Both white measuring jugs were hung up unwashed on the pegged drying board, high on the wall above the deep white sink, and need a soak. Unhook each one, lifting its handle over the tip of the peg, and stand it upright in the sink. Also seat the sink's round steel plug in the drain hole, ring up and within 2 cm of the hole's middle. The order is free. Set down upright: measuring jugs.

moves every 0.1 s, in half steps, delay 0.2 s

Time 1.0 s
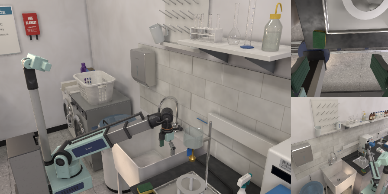C521 R523701549500600500552500415096e500654551

hold
R500496500
R500484500e500484500
R500466500e500466500
R500448500e500448500
R500436500e500436500
R500436500e500436500
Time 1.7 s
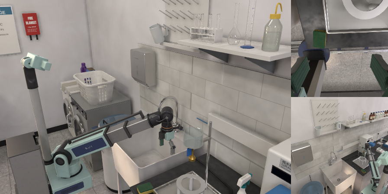C521 R523698549500600500552500415096e500652551

R500440500e500440500
R500444500e500444500
R500444500e500444500
R500450500e500450500
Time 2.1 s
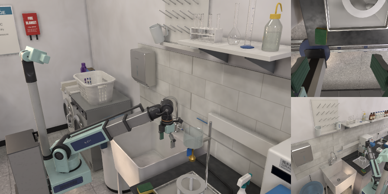C521 R523686549500600500552500415096e500638551

R500464500e500462500
hold
hold
hold
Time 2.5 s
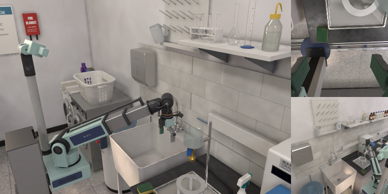C521 R523678549500600500552500415096e500631551

hold
R493518539
R483538579
R477552610
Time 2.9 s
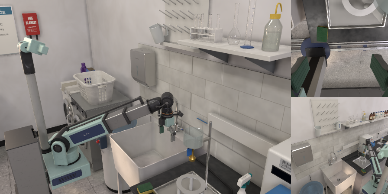C521 R523678549500600500552500415096e500632552

R474556616
R474556616
R476556616
R476556616
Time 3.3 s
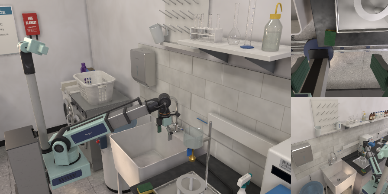C521 R519687567500600500552500415096e495640569

R476554616
R474556616
R474554616
R476556616
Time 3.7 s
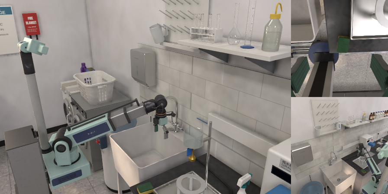C521 R515697588500600499552500415096e491649586

R476554616
R476556616
R476556616
R476556616
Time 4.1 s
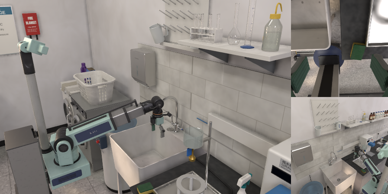C521 R511707608500600499552499415096e487657603

R476554616
R474556614
R474556614
R476556616
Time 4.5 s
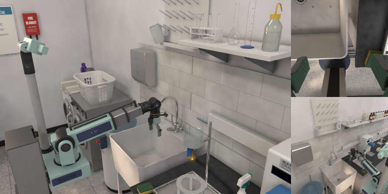C521 R507717629500600499552499415096e484666621

R476554616
R476556616
R476556616
R476556616
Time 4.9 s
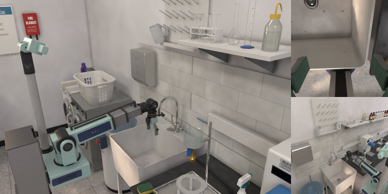C521 R502727649500600499552499415096e481674638

R476554616
R474554616
R476556616
R476556616
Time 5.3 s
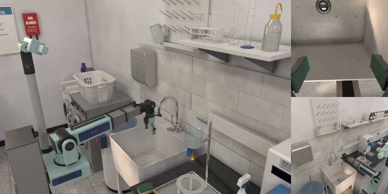C521 R498737669500600499552499415096e478682656

R480556615
R488554616
R502552617
R517546605503508494500
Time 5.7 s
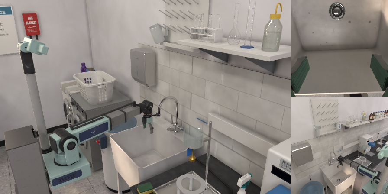C521 R495745687500600499552500415096e477688670

R531538591504516485500
R539530574505524477500
R548524565507528473500
R557518557507532471500
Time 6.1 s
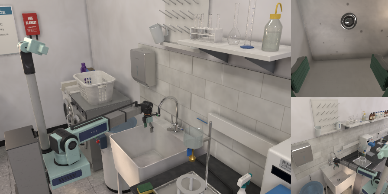C521 R497754706503600500549499413096e478696687

R563516553507532471500
R571514550506532469500
R576514547506532469500
R578512547508534469500
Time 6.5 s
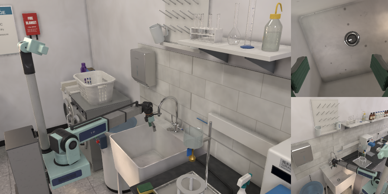C521 R508758718522597501529495404096e480701699

R579510549508534469500
R579510549506532469500
R578510547506532469500
R578512547506532469500
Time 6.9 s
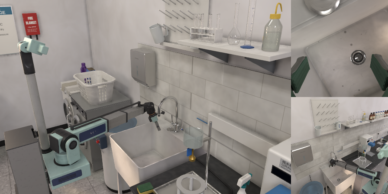C521 R522760726540592499508495400096e484706709

R574510543507530471500
R552506530504522479500
R526502515
hold
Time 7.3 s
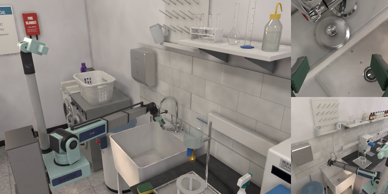C521 R534762733553584493490498400096e488711717

hold
hold
R508496497500486502482
R514492496500472502463
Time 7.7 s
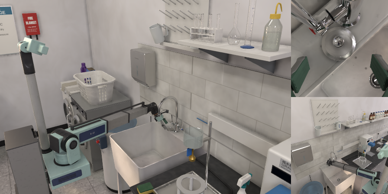C521 R537762735557582491485500401096e489712721

R519488494500462504500
R521488493500460504460
R520492496500460504460
R520496498500462504479
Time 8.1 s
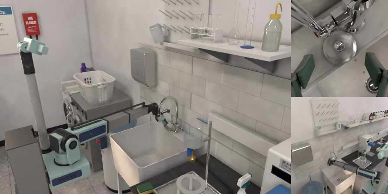C521 R540760734556583502504499400057e492710714

R524510499500474502500
R526520501
R520522502
hold
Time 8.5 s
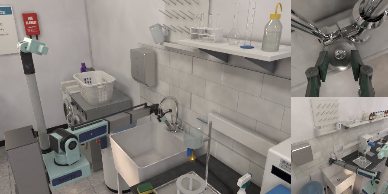C521 R544762734553584511521500402037e497711709

hold
R500500500500500500463
hold
hold
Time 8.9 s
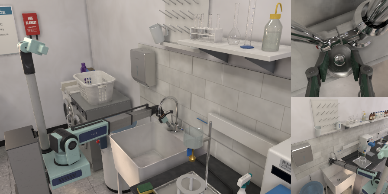C521 R545763734553584512522500402037e498712709

hold
hold
hold
hold
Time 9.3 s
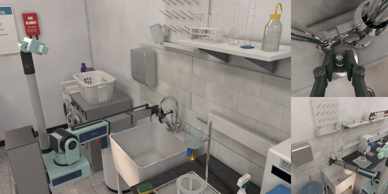C521 R545763734553584512522500402019e498712709

hold
R478484501
R454470502
R430464501
R415470494
R398482486
R388490475
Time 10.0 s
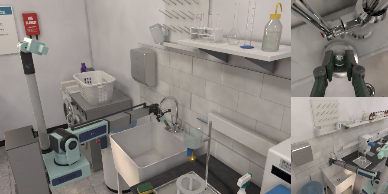C521 R539759734553584512522500402019e492709709

R399500466500510500500
R420512459500520500500
R445518460500532500500
R461518464500540500500
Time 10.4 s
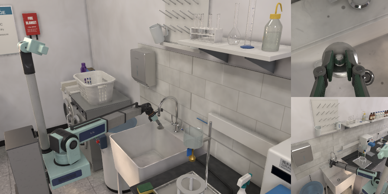C521 R519757730554584510519500402019e472707704

R469518463500544500500
R473522463500546500500
R475524461500546500500
R477526459500546502500
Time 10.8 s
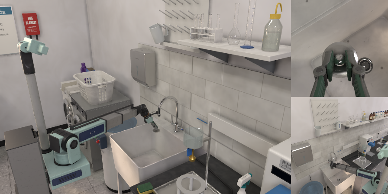C521 R511760723555584498495500400019e466710704

R477528457500546502500
R476530455498548500500
R479532456498548500500
R481534458498546500500
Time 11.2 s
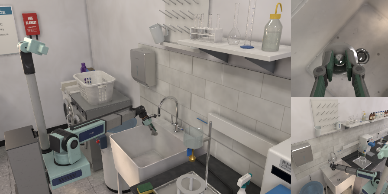C521 R508764717552584485471501404019e464713705

R481536462500546500500
R481538462500546500500
R481544462500546500500
R483556460500542500500
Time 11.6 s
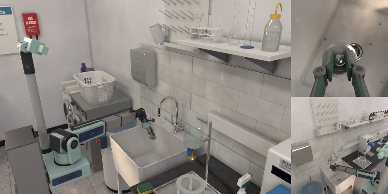C521 R504771709545584469442500418019e465720706

R484580454500536500500
R484602452500530500500
R488618453500528502500
R491626461500526502500
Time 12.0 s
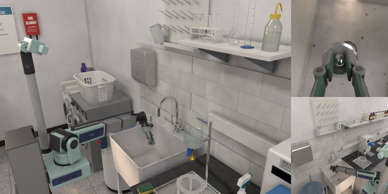C521 R501780702537584459425500433019e466727705

R496628466500524500500
R496628470500524500500
R497622474500518500500
R498618482
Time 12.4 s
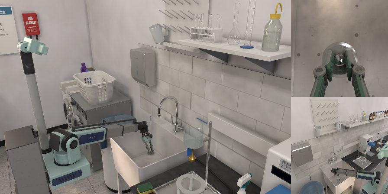C521 R499805694529584453415500448019e469751701

R499612490
R500604496
R500574498
hold
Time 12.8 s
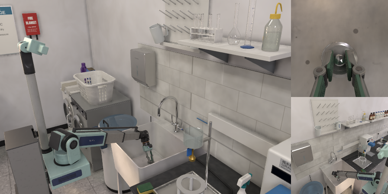C521 R499825691526584451412500453019e471769701

hold
hold
R504516501
R508532503500502500500
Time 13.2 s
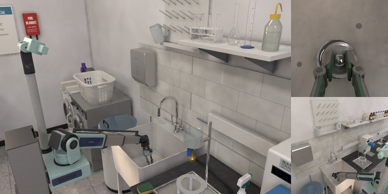C521 R499832691526584452412500453019e471774700

R513544504
R513546504500500500529
R508532503
hold
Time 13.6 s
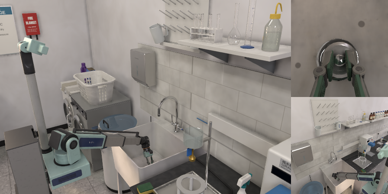C521 R500838691525584451411500454019e473780701

hold
hold
hold
R499454504
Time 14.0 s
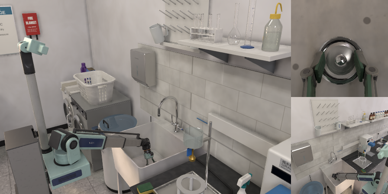C521 R501841692526584452412500453049e473781702

R497408506
R495374507500498500500
R494368501498496500500
R498366496498490498500
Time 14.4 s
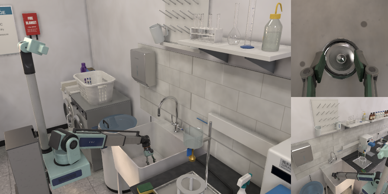C521 R501828692526584452412500453049e473770702

R499366488496484497500
R500366482495480495500
R500368480493478495500
R502366480493476495500
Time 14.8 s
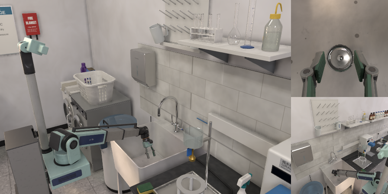C521 R500805691531583453416500446049e469749699

R502366480493476495500
R501368478493478495500
R501368478493478495500
R504368479493478495500
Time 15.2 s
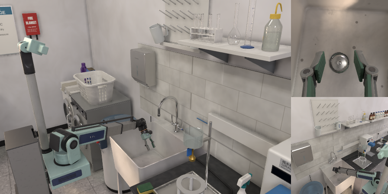C521 R500781688540580455424501435049e463729694

R506366479493478495500
R506368479493478495500
R507368479493478493500
R509368479495476493500
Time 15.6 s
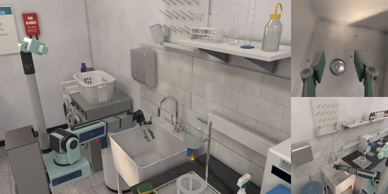C521 R501758684548577458434500425049e459710688

R512368480495474493500
R514368480497472492500
R514368480497472490500
R516368480497472490500
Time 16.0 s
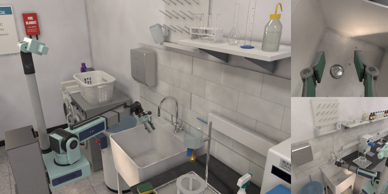C521 R503734680557574464446501416049e455692681

R518368480495472491500
R520368481495472491500
R520368483497472490500
R520368483497472490500
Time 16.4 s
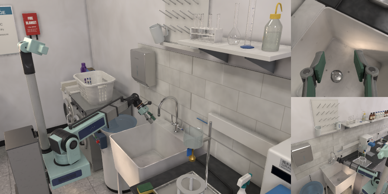C521 R505711677566570473461501408049e453674673

R522366483497472490500
R524366485497472490500
R527368487497472488500
R529368486497472488500
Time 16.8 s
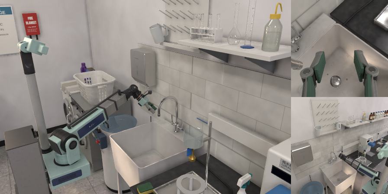C521 R508690674572567482475501403049e452660666

R529368488497474490505
R531368490499476492500
R533368492499480492510
R534368494501482492500
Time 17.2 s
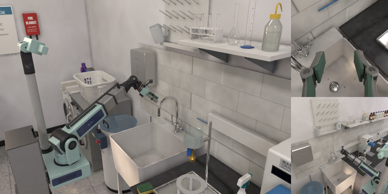C521 R513667672578563494492500400049e453643659

R536370496501484494505
R538370495501484494500
R540370497499484494506
R540370499499484494500
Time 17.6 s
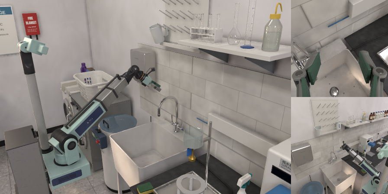C521 R519641671580559504504501400064e458619653

R540370499501484494505
R540372499501484494500
R540372499501484494505
R540372501501484494500
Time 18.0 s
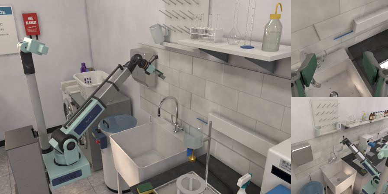C521 R526618670581557512514501401075e465600650

R542370501501486494505
R542372499501486494500
R540372499501484494505
R540372499501484494500
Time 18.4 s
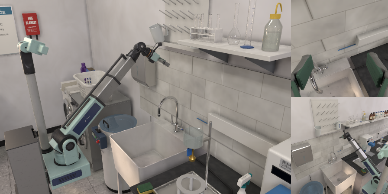C521 R534596670582554520523501403085e472581647

R540370499501484494505
R540370499501484494500
R538378499501484494500
R526416499
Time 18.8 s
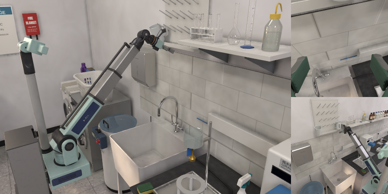C521 R541573670581551528532500405096e480561644

R514458500
hold
hold
hold
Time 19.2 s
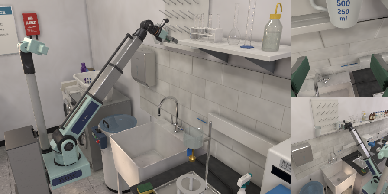C521 R544562670580550532537500407096e484551642

R534476494503496496486
R565452490507490493471
R591432485509488491500
R597428482511486489460
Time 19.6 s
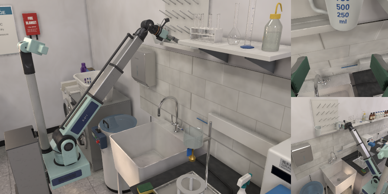C521 R549559669581548534539501408094e488549640

R595426484510486487474
R595428482510486487482
R595432484511486489500
R594438491511488489494
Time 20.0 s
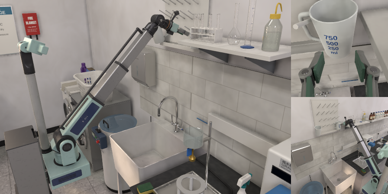C521 R566546666581540544547503412040e504541633

R589452503507492491500
R583470516505496493500
R570490530502498498500
R558504533
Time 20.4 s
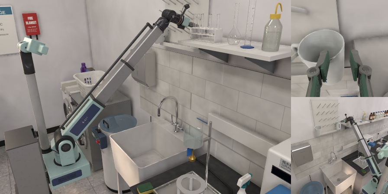C521 R580537666580534550552505414035e516536630

R544518527497500504500
R533526520493500509500
R524534517492498513500
R522536515492498513500
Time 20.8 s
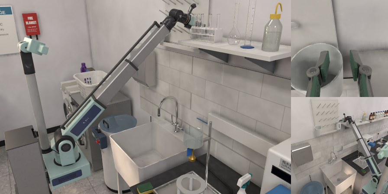C521 R590539671579536550552505415035e528535635

R515526510
hold
R500502500500500502500
R498500500500500502466
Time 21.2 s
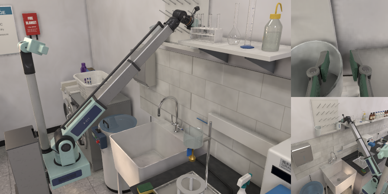C521 R593544673576542549553504415035e532536637

R500500500
hold
hold
hold
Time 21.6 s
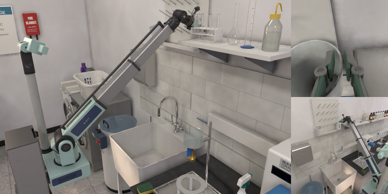C521 R593544673576543549553505415008e533536637

hold
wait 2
R493486491
R483474480500498500500
R470464469500496500500
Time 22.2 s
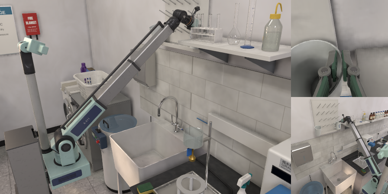C521 R593544673576543549553505415008e533536637

R459460465500496500500
R451456462500494500500
R443452459
R432448454500496500500
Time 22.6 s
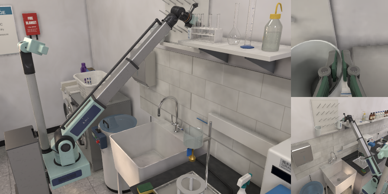C521 R587537667575543551555505416008e527529631

R423452451
R415468448
R409494447
R414538456500496500500
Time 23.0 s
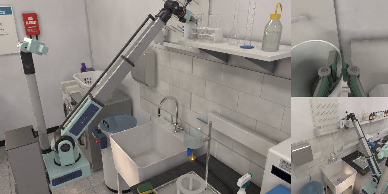C521 R576529660574543552556504417008e519524625

R422578469500494500500
R431606480500492500500
R434616486500492500500
R436620490500492500500
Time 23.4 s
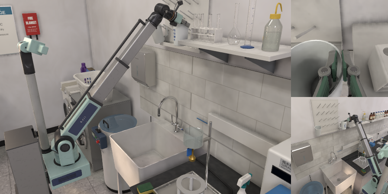C521 R560539652572543554558504419008e503533615

R439622495500492500500
R442622505500490502500
R443622513500488500500
R444622521500488500500
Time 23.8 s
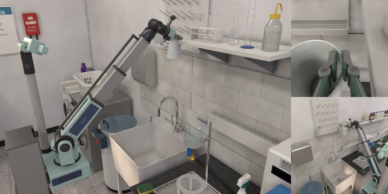C521 R550558651570542557562504422008e495549613

R449624528500488500500
R450622534500488502500
R453620540500486502500
R453620542500486502500
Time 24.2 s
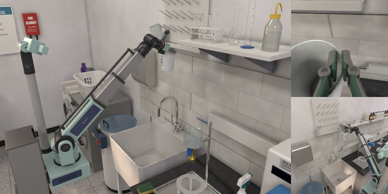C521 R540582656565542563568504427008e485575613

R455620542500486500500
R453620542500486500500
R453620542500488500500
R453620542500488502500
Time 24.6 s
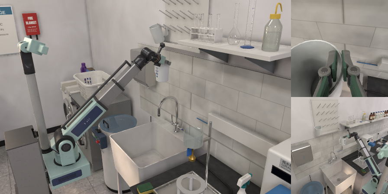C521 R531603664560542568574504433008e479595616

R453620544500488502500
R453620544500486500500
R455620542500486500500
R455622542500486500500
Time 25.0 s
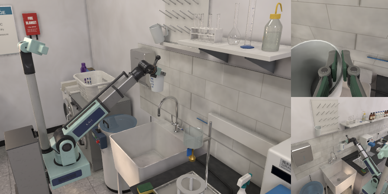C521 R523625671555542573579504438008e474614620

R455622542498488502500
R455622542498488502500
R457620542500486500500
R461622541500486500500
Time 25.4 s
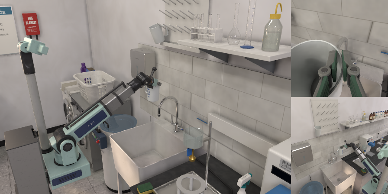C521 R516646679549542576583504445008e468633624

R463622543500486500500
R465624543500488502500
R469624542500486502500
R471626542498486502500
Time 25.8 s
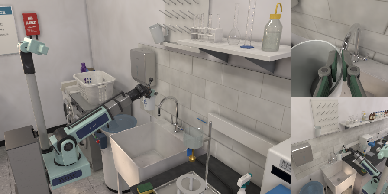C521 R509668687542542580587504452008e465652628

R475626541498484500500
R477626541498484500500
R481626541500484500500
R483628540500484502500
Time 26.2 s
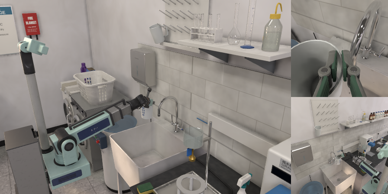C521 R504690694535542584591504460008e464670632

R487630540500484500500
R487628540498484500500
R489628540498484500500
R491628541498482502500
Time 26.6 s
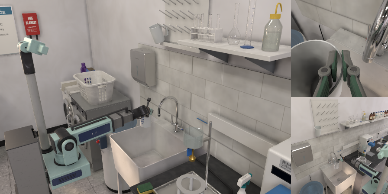C521 R502713702527542587595504469008e467689637

R495630541498482502500
R501628542498484500500
R505628542500484500500
R513626543500488500500
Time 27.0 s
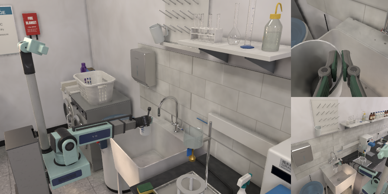C521 R501736709518542589598504479008e471708643

R520626544500490500500
R526624545498492500500
R532622544498494500500
R536622546498494502500
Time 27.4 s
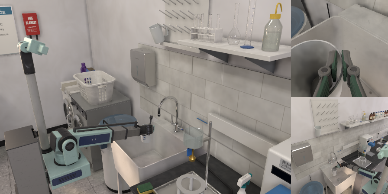C521 R504758717512542590599504485008e478728651

R538622546500494502500
R540622545500494500500
R540620543500494500500
R535614538498494500500
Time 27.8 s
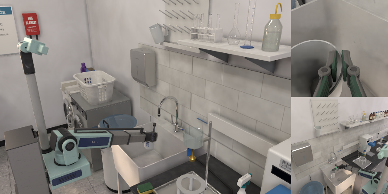C521 R510777724508542590599505489008e485742657

R528608531
R519602520
R509594509
R502566504500500500500
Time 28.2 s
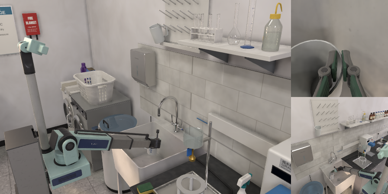C521 R516799731506542590600504492008e495765665

R500532500
hold
hold
hold
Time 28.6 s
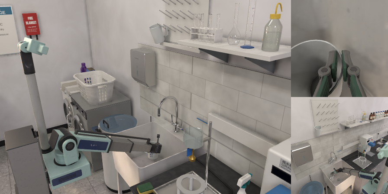C521 R516808731506542590600504492008e496772666

R500512500500498500500
R500524500500498498500
R500536500
R500536500500498496521
R500524500
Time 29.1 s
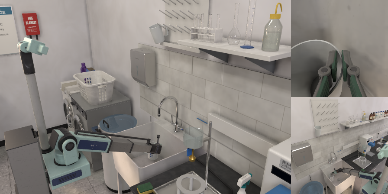C521 R516810731505542590600503493008e496775666

hold
hold
hold
hold
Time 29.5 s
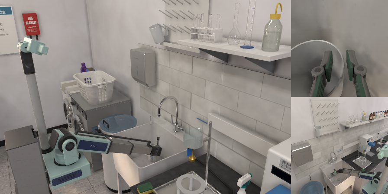C521 R516814731505542590600502493029e496778666

R497474494508500501500
R496448486518502500500
R489426479518502500500
R480418472514500498500
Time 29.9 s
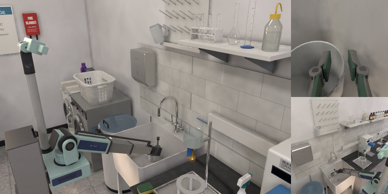C521 R516811730505539592600503493029e496777664

R469408463
R462400456
R457392449500504500500
R457390445498510500500
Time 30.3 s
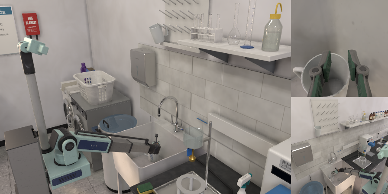C521 R511795725506533594600502493029e490765657

R459388443498514498500
R458390441496514499500
R461390442496516499500
R461390442496516500500
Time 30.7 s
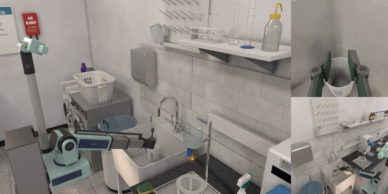C521 R504776715512535593599501487029e479746648

R461386448496516500500
R464382456498516498500
R468378468498516498500
R471376477496516499500
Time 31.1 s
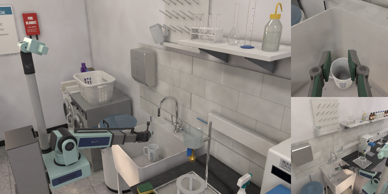C521 R497755705521537590597501477029e466727639

R474372487496516500500
R475372497498516500500
R479370507498516502500
R482370514498516502500
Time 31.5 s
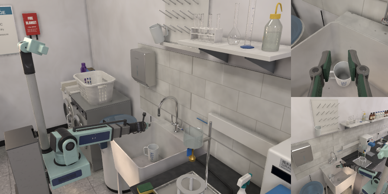C521 R493736702529539587595500469029e459712637

R483372522498516500500
R485372526498516500500
R486372530498516500500
R488372530498514502500
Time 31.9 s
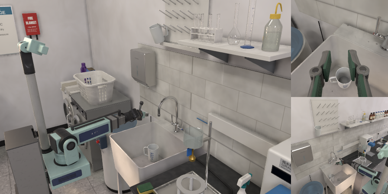C521 R489711705538542583591500459029e450687641

R488372532498514502500
R490374533498514502500
R492374533498514500500
R494372535498514500503
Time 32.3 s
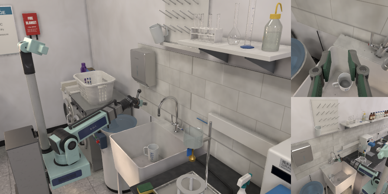C521 R487691710543543579588500452029e446673646

R498372534498514500500
R498372536498514502510
R500374536500512502500
R501374538500510500507
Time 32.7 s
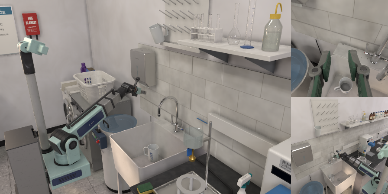C521 R486666717550545573583500444039e443648656

R505374538500508500500
R507374539498508500507
R509374541498508502500
R511376541500508502507
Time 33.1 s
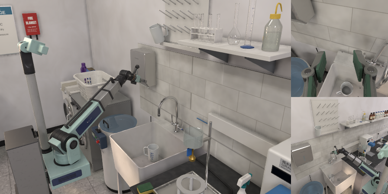C521 R487646723554546571580500439049e442633663

R511376541500508500500
R511376541500508500507
R513374541498508500500
R513374541498508500507
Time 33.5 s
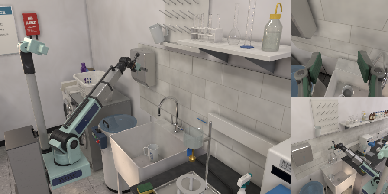C521 R488624730557547568576500436063e444613672

R513376543498508502500
R511376543500508500507
R513376543500508500500
R513374541500508500507
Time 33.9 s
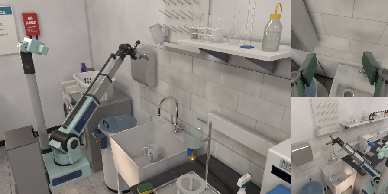C521 R491602737559549564573500432077e445591682

R513374541498508502500
R513374541498508502508
R513376543498508500500
R513382539500508500500
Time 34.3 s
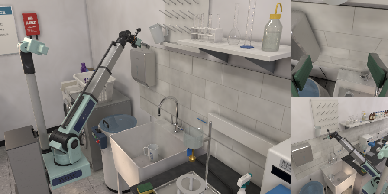C521 R493577745562550560569500428096e448565694

R507418527500506500500
hold
hold
hold
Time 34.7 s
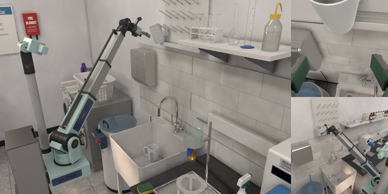C521 R495561750565550558567500425096e449549701

hold
R500476520503492488477
R499452542503486475460
R499436559506480467460
R500434563506478465460
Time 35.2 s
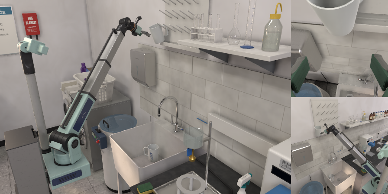C521 R495559752565547560568498427095e448548703

R506438562506480467466
R512444561505484473500
R524456562504490481500
R534466560
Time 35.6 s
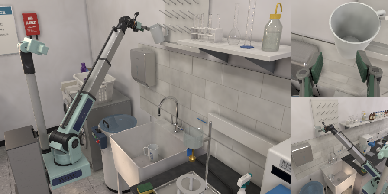C521 R495549761565534568574487435053e449546707

R539484552500498498500
R535498542496500502500
R530514533493502507500
R527526527491502507500
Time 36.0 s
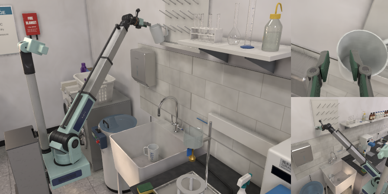C521 R500543772565528571576482438034e454543715

R525532525491502509500
R525532523491502507500
R516520516
hold
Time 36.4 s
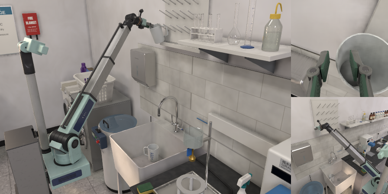C521 R505546777564534569576482438034e459543721

hold
R500500498500500502466
hold
R500500500
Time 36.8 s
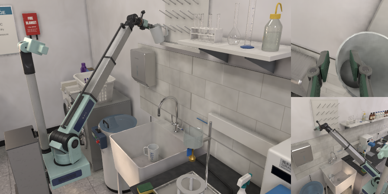C521 R507549779564537567576482438034e461543724

hold
hold
hold
hold
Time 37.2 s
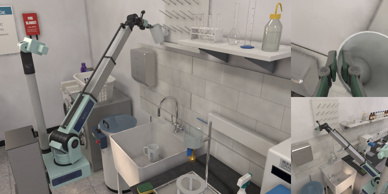C521 R507549779563538568576483438009e461543724

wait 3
R502498498
hold
hold
R494486503503514492500
R487476506506526483500
R481470506509536477500
R480474504509538477500
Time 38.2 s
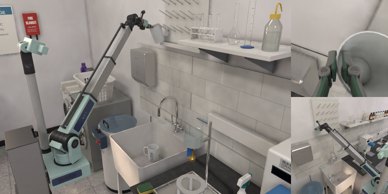C521 R507548780567535565573482434008e458544726

R485478506509540477500
R486480504507540477500
R477474495506534479500
R466470484504528481500
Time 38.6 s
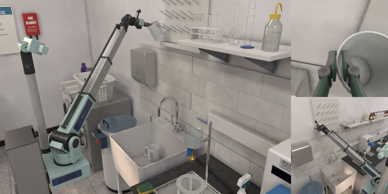C521 R504544780582524551556477420008e449546733

R445478464
R427492450501508496500
R434518442500506514500
R453540443497506529500
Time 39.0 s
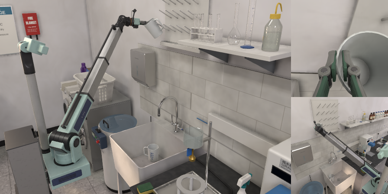C521 R497540777592513536538474411008e435548737

R471560447497506541500
R480568448497506545500
R481570446498506547500
R483572444498508547500
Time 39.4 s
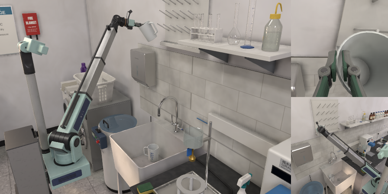C521 R489547767590528533539480410008e431546729

R485576445496508547500
R487580445495506545500
R491586445497506541500
R495592440498504532500
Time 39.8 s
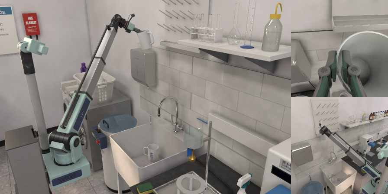C521 R486560758580553528539490408008e434546723

R498602438498504520500
R502610435
R508618437
R510618436
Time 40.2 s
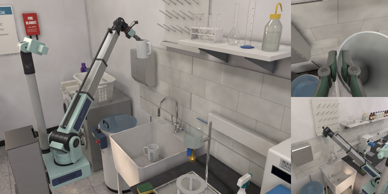C521 R485574749570566526538496408008e437552716

R514618436
R514618436500502500500
R515618438
R513620438
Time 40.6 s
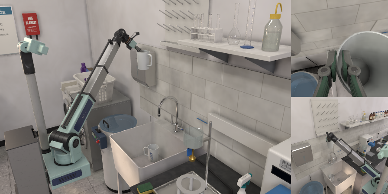C521 R487598736570567526537497407008e438577702

R515620438
R515620438
R515618438498502500500
R515618438
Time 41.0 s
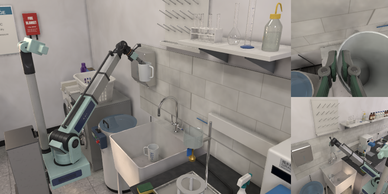C521 R489619725570567526537497407008e440597691

R513618438
R513620438500502500500
R515620440
R515620442
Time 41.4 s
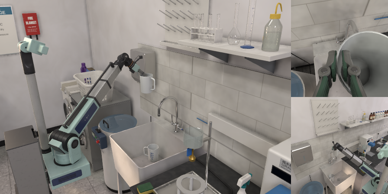C521 R492640714570567525536496407008e441616680

R517620443
R517622445
R518622449500502500500
R518624453
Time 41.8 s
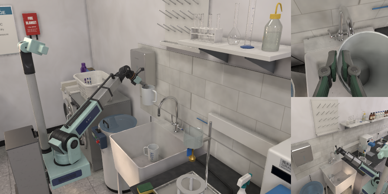C521 R495659705570567524535497407008e442631672

R519626455
R521626457
R521626461
R522626465498502500500
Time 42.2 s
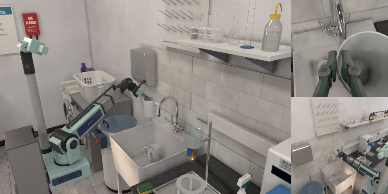C521 R499684696571566524535497406008e444655662

R524628467
R524628469
R525628471500502502500
R527628473
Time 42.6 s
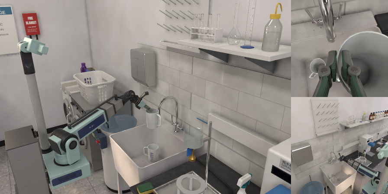C521 R503706690571566523534496406008e447674657

R527630476
R530630478498502500500
R532628482
R535628488
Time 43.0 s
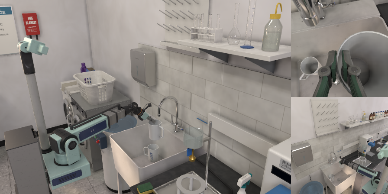C521 R508729685571567523533497406008e451693653

R539628493
R544626499
R549624504
R551622508500502500500
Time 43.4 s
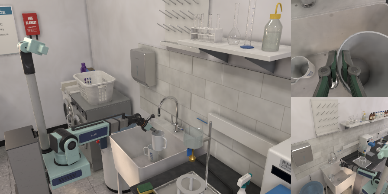C521 R514752683571567522533496406008e457712653

R554622512
R554620515
R557620519
R557620517
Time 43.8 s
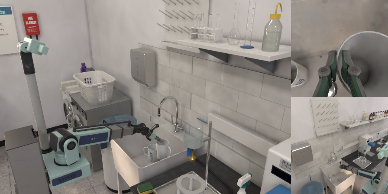C521 R524774685572566522532496405008e467731656

R550614514
R538608511
R523602507
R513594504
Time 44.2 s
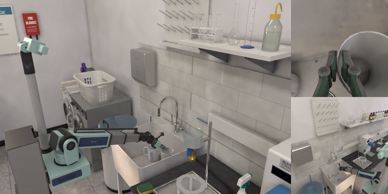C521 R532792687572566521532496405008e474745660

R504566501
hold
hold
hold
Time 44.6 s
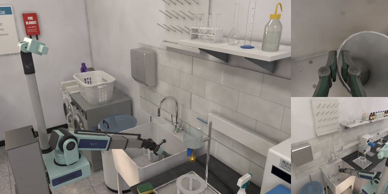C521 R536809688572566521532496405008e478761661

hold
R500512500
R500524500
R500534500
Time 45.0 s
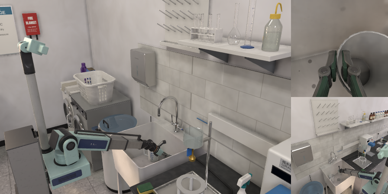C521 R535810688571567521532496405008e478761661

R500534500502500498520
R500524498
R500512498
hold
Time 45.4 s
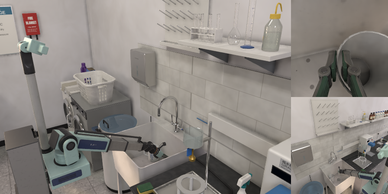C521 R535816688572566522532497405008e478767661

hold
hold
hold
hold
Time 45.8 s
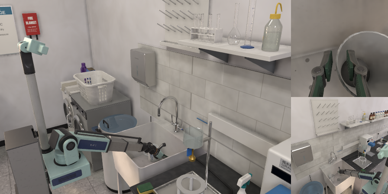C521 R535816688572566522532497405028e478767661

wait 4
R500502502
hold
hold
hold
R494474499501500494500
R490446497504500487500
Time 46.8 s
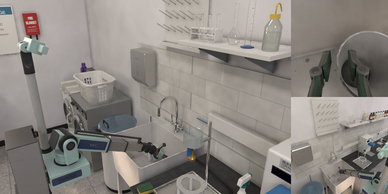C521 R536816688572566522532497405029e478767661

R483426494504500485500
R477422491
R464416482500500500500
R451410476497500508506
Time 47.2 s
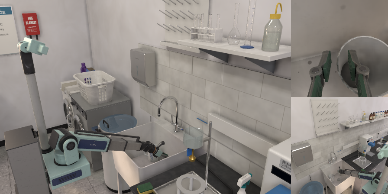C521 R534809688576561523531497405029e475763660

R440402469496500517500
R432400470493502523521
R428400471492502531500
R422402475490502537519
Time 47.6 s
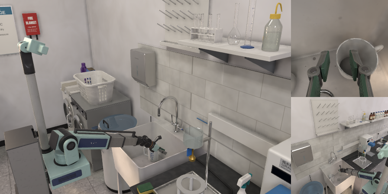C521 R525791684573565522531497405038e466742655

R421404478489502542500
R417404478487502544520
R417404478488502546500
R416404476489502546521
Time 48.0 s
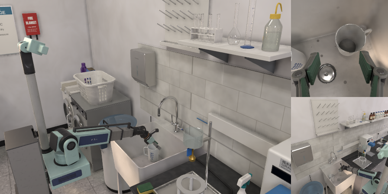C521 R513776679559579517530498405065e462724653

R416402476489504546500
R421408478489504544500
R444436485492502531500
R473468493
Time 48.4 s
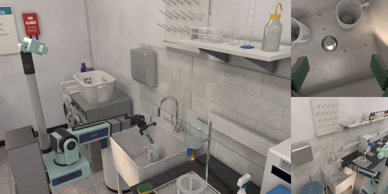C521 R496757675533594510529500404096e460699652

hold
hold
hold
hold
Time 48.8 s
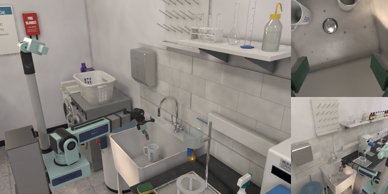C521 R491751673523597508529500404096e460694652

hold
hold
hold
hold
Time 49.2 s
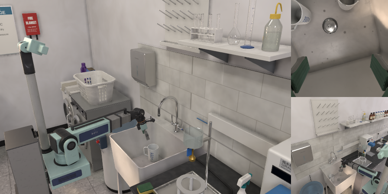C521 R491751673523597507529500404096e460694652

hold
hold
hold
hold
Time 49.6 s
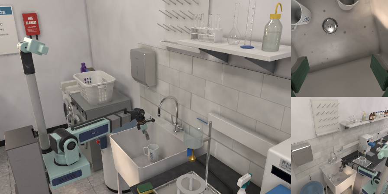C521 R491751673523597507529500404096e460694652

done
